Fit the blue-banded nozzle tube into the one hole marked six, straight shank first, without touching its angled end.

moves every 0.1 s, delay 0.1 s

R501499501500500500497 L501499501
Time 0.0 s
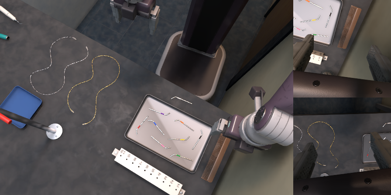C574 R494648347500600500593500463094e512533382 L560662268500600501593500464094e584560315

R502500497499498500500
R502502492498496499490
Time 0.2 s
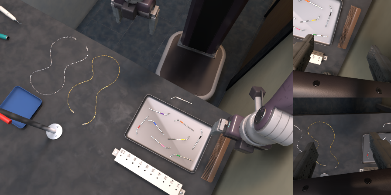C574 R495648347500600500593500463091e512533382 L561662268500600501593500464094e584560315

R504507482497492497500
R507512470495488496488
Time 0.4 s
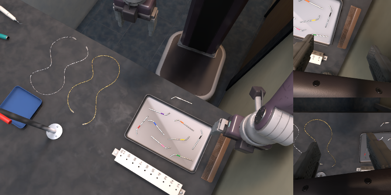C574 R495649344501600498595498467081e512533381 L561662268500600501593500464094e584560315

R509518461492484496500
R510524455490481496488
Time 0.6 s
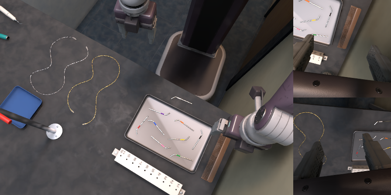C574 R497652336505600494597494478069e510536376 L560662268500600501593500464094e584560315

R510528454490480496500
R510531455489480496488
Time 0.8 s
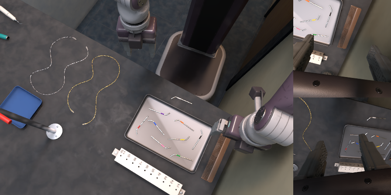C574 R499658326509599489599490493057e509541370 L560662268500600501593500464094e584560315

R509533457488481497500
R509535458488481498487
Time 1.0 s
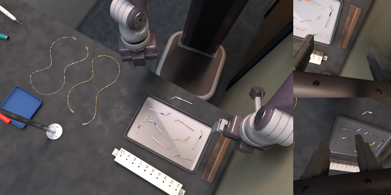C574 R501665316514598484599487508045e507549364 L560662268500600501593500464094e584560315

R509537461487481498500
R508539463487481498490
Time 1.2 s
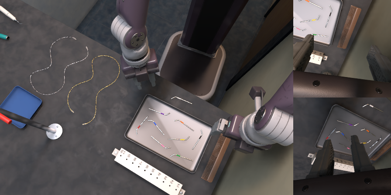C574 R503673307518596478596487523032e506558358 L560662268500600501593500464094e584560316

R508540466486482499500
R508541470486482500500
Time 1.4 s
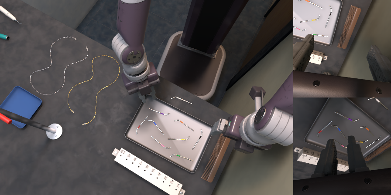C574 R504682299523593473592488538022e505569354 L560662268500600501593500464094e584560316

R507538477486484501500
R507533484488487501500
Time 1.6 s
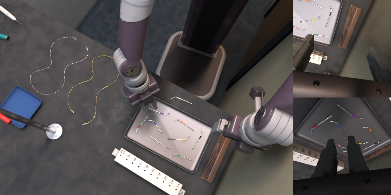C574 R506691293527591468586493551022e505581352 L560662268500600501593500464094e584560316

R505524490491491500500
R503516495493494500500
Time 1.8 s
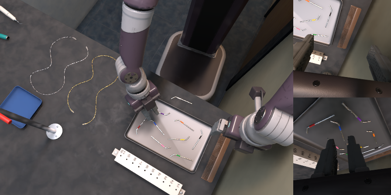C574 R507698289530588464581497559022e505591351 L560662268500600501593500464094e584560316

R502508498
hold
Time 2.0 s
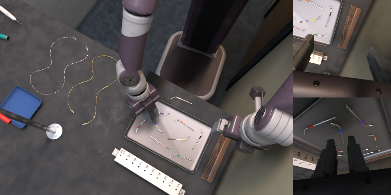C574 R508701289531587461578499562022e504596351 L560662268500600501593500464094e584560316

hold
hold
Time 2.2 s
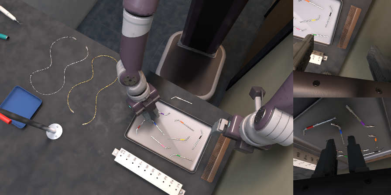C574 R508702288531587461579500562022e504597352 L560662268500600501593500464094e584560316

R500499501
hold
R500498501
hold
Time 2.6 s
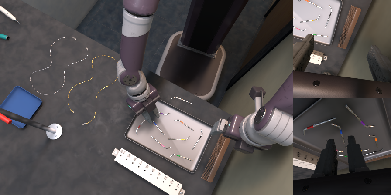C574 R508702288531587461579500562022e504597352 L560662268500600501593500464094e584560316

hold
hold
R503502499
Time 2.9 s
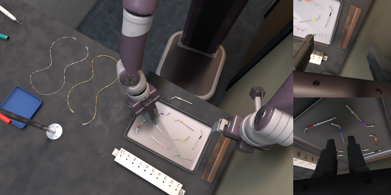C574 R508701288531587461579500562022e504597352 L560662268500600501593500464094e584560315

R505505496500500500492
R507510493
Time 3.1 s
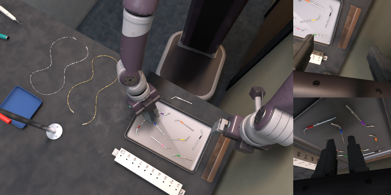C574 R508702288531587461579500562022e505597352 L560662268500600501593500464094e584560316

R508514491
R507514492
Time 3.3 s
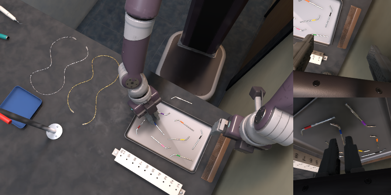C574 R509704286531587461579500562014e505600350 L560662268500600501593500464094e584560316

R505512495
R503510498
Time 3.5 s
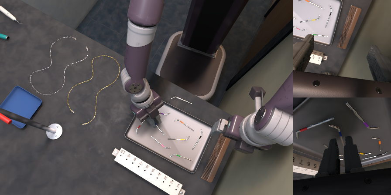C574 R511708284531587461579499562014e506604349 L560662268500600501593500464094e584560316

R501508500
R501505501
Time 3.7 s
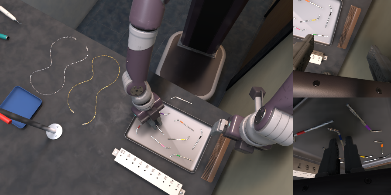C574 R512710283531587461579499562014e507606349 L560662268500600501593500464094e584560316

R500502501
hold
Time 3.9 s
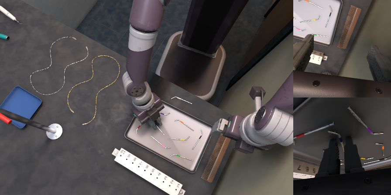C574 R512711283531587461579500562014e507607349 L561662268500600501593500464094e584560316

hold
R501501501
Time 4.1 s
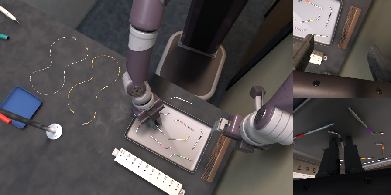C574 R512711283531586461579500562014e507608349 L561662268500600501593500464094e584560315

R501500501500499501486
hold
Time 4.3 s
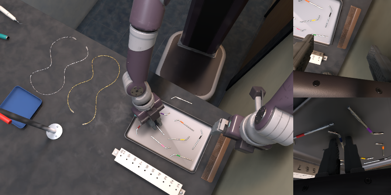C574 R512711283531587461579500562014e507608349 L561662268500600501593500464094e584560315

R501500501500500500500
hold
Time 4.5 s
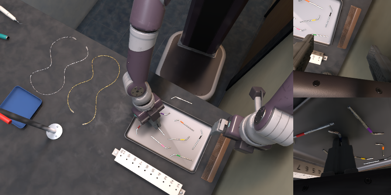C574 R512711283531587461578500562002e507607348 L560662268500600501593500464094e584560315

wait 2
R500499501
R500493501
R500485500499498502500
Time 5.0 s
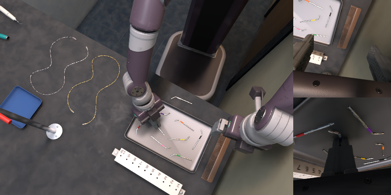C574 R512711283531587461578500562002e507607348 L560662268500600501593500464094e584560315

R501474497497492508500
R500466492495486513500
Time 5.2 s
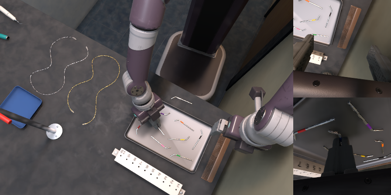C574 R512708283530587461578501563002e507605349 L560662268500600501593500464094e584560316

R499468489495482517500
R499473486495480519500
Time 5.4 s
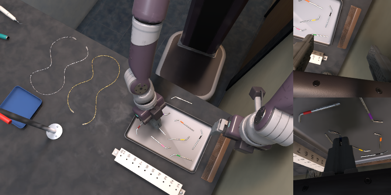C574 R511701281526588460570511570002e509598349 L560662268500600501593500464094e584560316

R498478484494480520500
R498483483494480520500
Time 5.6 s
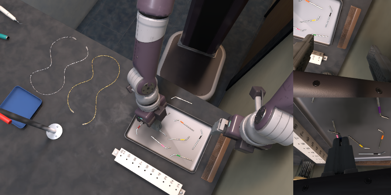C574 R511695278519590460557523579002e511593348 L561662268500600501593500464094e584560316

R497486483494480521500
R497489484494481521500
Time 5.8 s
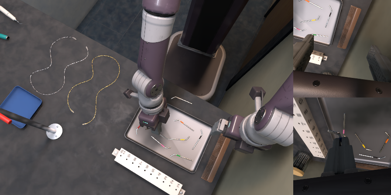C574 R511692274512590458540534585002e514590347 L560662268500600501593500464094e584560316

R496490483494481521500
R495492484495482521500
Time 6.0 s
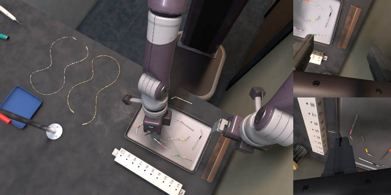C574 R510689271504590456520543588002e516588345 L560662268500600501593500464094e584560316

R497495486496484519500
R498497487496486516500
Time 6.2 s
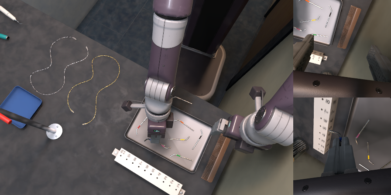C574 R509688267496588453501547588002e518587342 L561662268500600501593500464094e584560316

R497497488496488516500
R495497487496487519500
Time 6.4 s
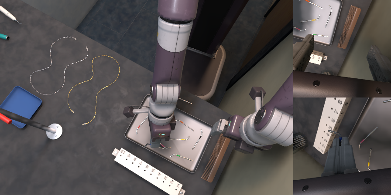C574 R508688264491586450485549586002e519588342 L561662268500600501593500464094e584560316

R493498485496485522500
R493499484496484524500
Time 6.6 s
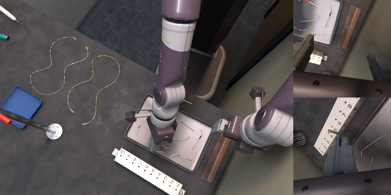C574 R507687260484583446470548582002e521594345 L561662268500600501593500464094e584560316

R493500484496485525500e508533507 Le499502499
R493502485496486525500e508531502 Le500501499
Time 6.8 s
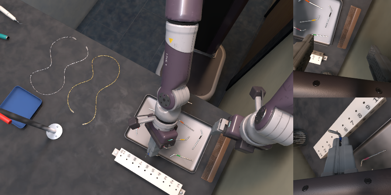C574 R506687257477578442452543576002e523601347 L561662268500600501593500464094e584560316

R493503485497487525500e507531500 Le499501499
R493504486497487526500e506532499 Le499501499
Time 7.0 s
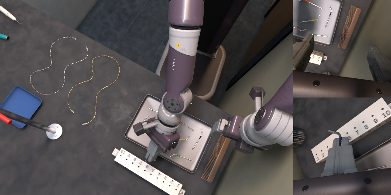C574 R505688253470572437437534570002e525607347 L561662268500600501593500464094e584560315

R494505488497488525500e505531498 Le500501499
R495506490497491522500e504528498 Le500502498
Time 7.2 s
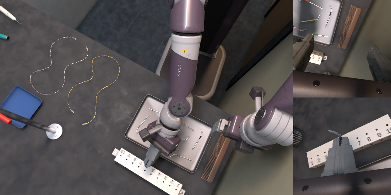C574 R503689249463564433425521562002e526613347 L561662268500600501593500464094e584559315

R495506493497493518500e503524497 Le500502498
R497506497498495512500e502518498 Le500502498
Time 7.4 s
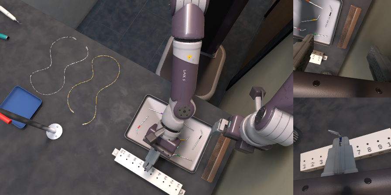C574 R502690247458557429418509556002e527618346 L561662268500600501593500464094e584559315

R498505500498498506500e501512499
hold
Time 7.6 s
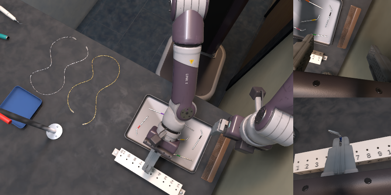C574 R502692245456552427415501552002e527622345 L561662268500600501593500464094e584559315

R500500502500500501500
hold
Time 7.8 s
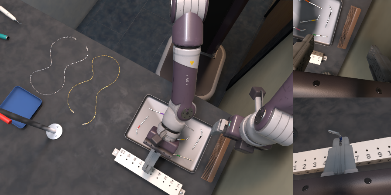C574 R501693245455550426415500552002e528624345 L561662268500600501593500464094e584560316

hold
R499499502
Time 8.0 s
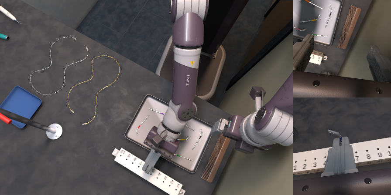C574 R502692245455550426415500552002e528623345 L561662268500600501593500464094e584559316

hold
R499500501
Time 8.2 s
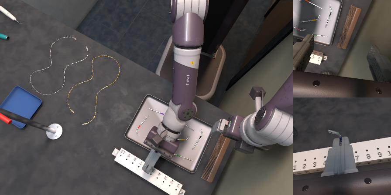C574 R501693245455550426415500552002e528623345 L561662268500600501593500464094e584560315

R499501501
R500502501
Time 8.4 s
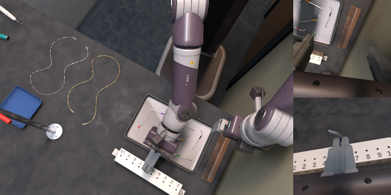C574 R501693245455550426415500552002e528624345 L561662268500600501593500464094e584560315

R500503502e500501496 Le500501499
R500502502e500500497
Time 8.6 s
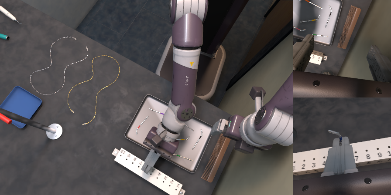C574 R501693245455550426415500552002e528624345 L561662268500600501593500464094e584560315

Re499500499
hold
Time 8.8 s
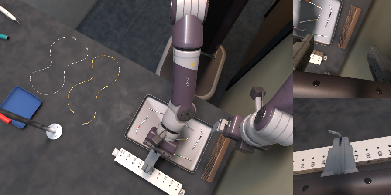C574 R501694245455550426415500552002e528624344 L561662268500600501593500464094e584559315

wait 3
R500499501
R500500501e500499498
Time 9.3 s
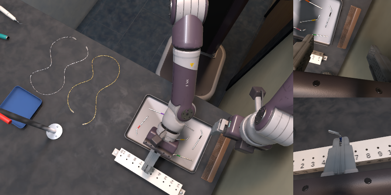C574 R501694245455550426415500552002e528624344 L561662268500600501593500464094e584559315

R501503502e500500496 Le500501499
R500505502e500503497 Le499500499
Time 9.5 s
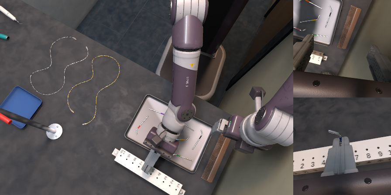C574 R501694245455550426415500552002e528624344 L561662268500600501593500464094e584560315

R500503502
hold
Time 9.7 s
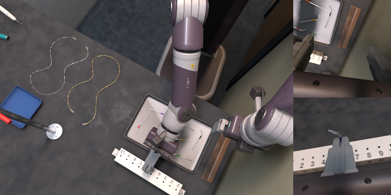C574 R501696245455550426415500552002e528624343 L561662268500600501593500464094e584559315

hold
hold
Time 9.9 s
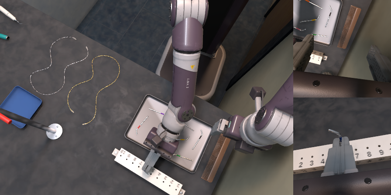C574 R501696245455550426415500552002e528624343 L561662268500600501593500464094e584559315

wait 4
R500501503
R500504503
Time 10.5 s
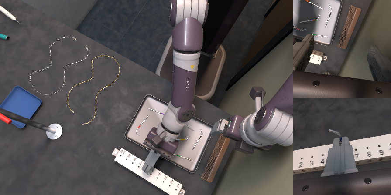C574 R501696245455550426415500552002e528624343 L561662268500600501593500464094e584559315

R500507502
R499508501
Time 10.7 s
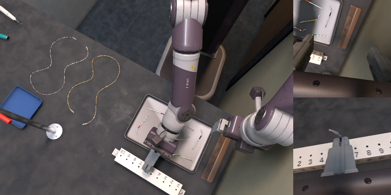C574 R501698246455550426415500552002e528626344 L561662268500600501593500464094e584559315

R499507502
R500506502
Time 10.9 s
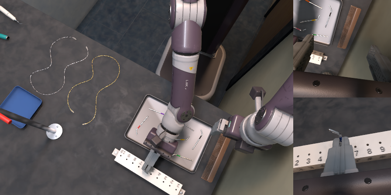C574 R501700246455550426415500552003e528628344 L561662268500600501593500464094e584559315

R500504502e500504499
R500502502e500501497 Le500502500
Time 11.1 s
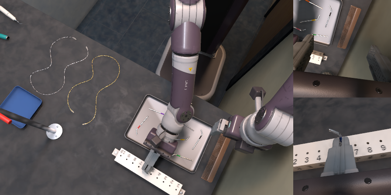C574 R501701245455550426415500552003e528630344 L561662268500600501593500464094e584559315

Re500501498
hold
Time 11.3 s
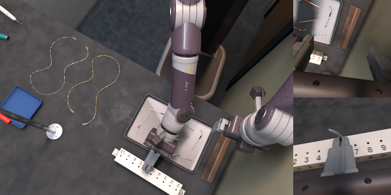C574 R501701245454549426415500552003e528630343 L561662268500600501593500464094e584559315

hold
R500502502501500499512
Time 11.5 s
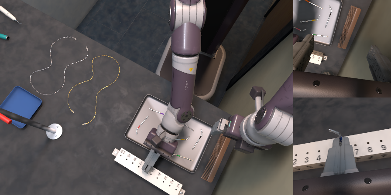C574 R501701245454549426415500552003e528630343 L561662268500600501593500464094e584559315

hold
R499498501500500500500
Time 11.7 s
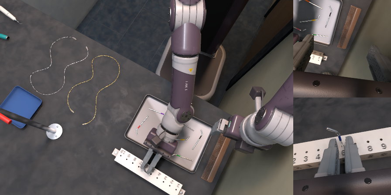C574 R501702246455550426415500552015e528630343 L561662268500600501593500464094e584559315

hold
hold
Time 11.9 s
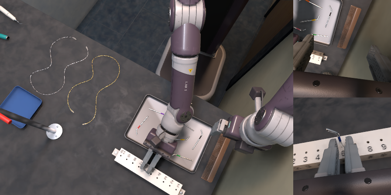C574 R501702245455550426415500552015e528630343 L561662268500600501593500464094e584559315

R501497502
R502496504
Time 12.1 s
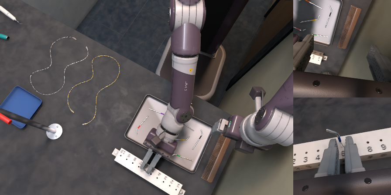C574 R501702246455550426415500552015e527630343 L561662268500600501593500464094e584559315

R504495509502500499500
R508489515504500498500
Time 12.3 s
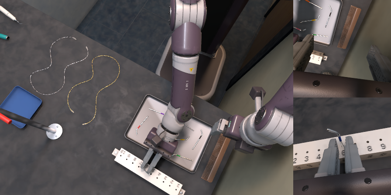C574 R502701246455550426415500552015e528629343 L561662268500600501593500464094e584559315

R512479521505500497500
R513472523506500496500
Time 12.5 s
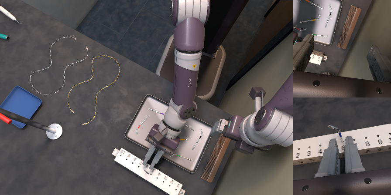C574 R504698250456554428415500552015e528623343 L561662268500600501593500464094e584559315

R511468521506500496500
R507473515505501497500
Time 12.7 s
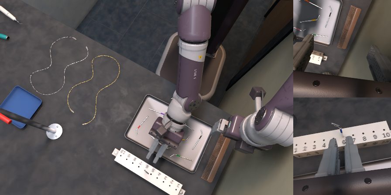C574 R507692255458558430414500551015e530612344 L561662268500600501593500464094e584559315

R504481509
R501489505502501499500
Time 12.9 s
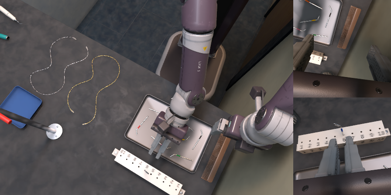C574 R508687257459560432415500552015e530603345 L561662268500600501593500464094e584559315

R500494502
hold
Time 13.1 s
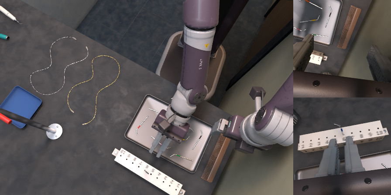C574 R509685258459561433415500552015e531600345 L561662268500600501593500464094e584559315

R500499502
hold
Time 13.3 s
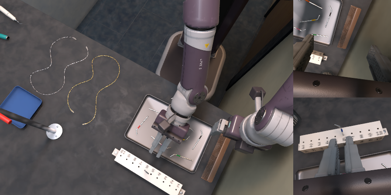C574 R509685258459562433415500552015e531599345 L561662268500600501593500464094e584559315

hold
hold
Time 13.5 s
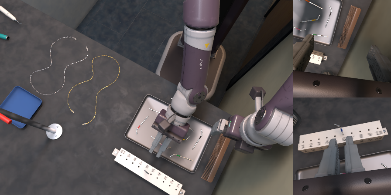C574 R509685258459562433415500552015e531599345 L561662268500600501593500464094e584559315

hold
hold
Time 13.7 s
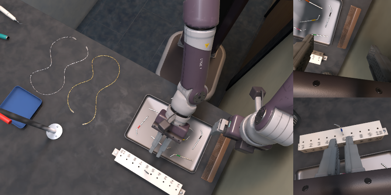C574 R509685258459562433415500552015e531599345 L561662268500600501593500464094e584559315

hold
hold
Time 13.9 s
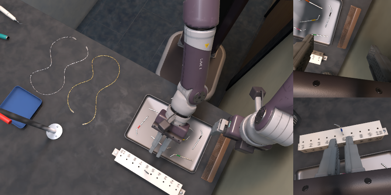C574 R509685258459562433415500552015e531599345 L561662268500600501593500464094e584559315

hold
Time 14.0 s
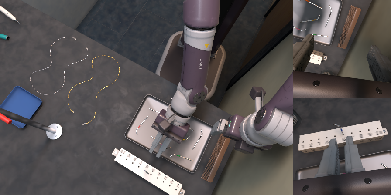C574 R509685258459562433415500552015e531599345 L561662268500600501593500464094e584559315

hold
hold
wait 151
done
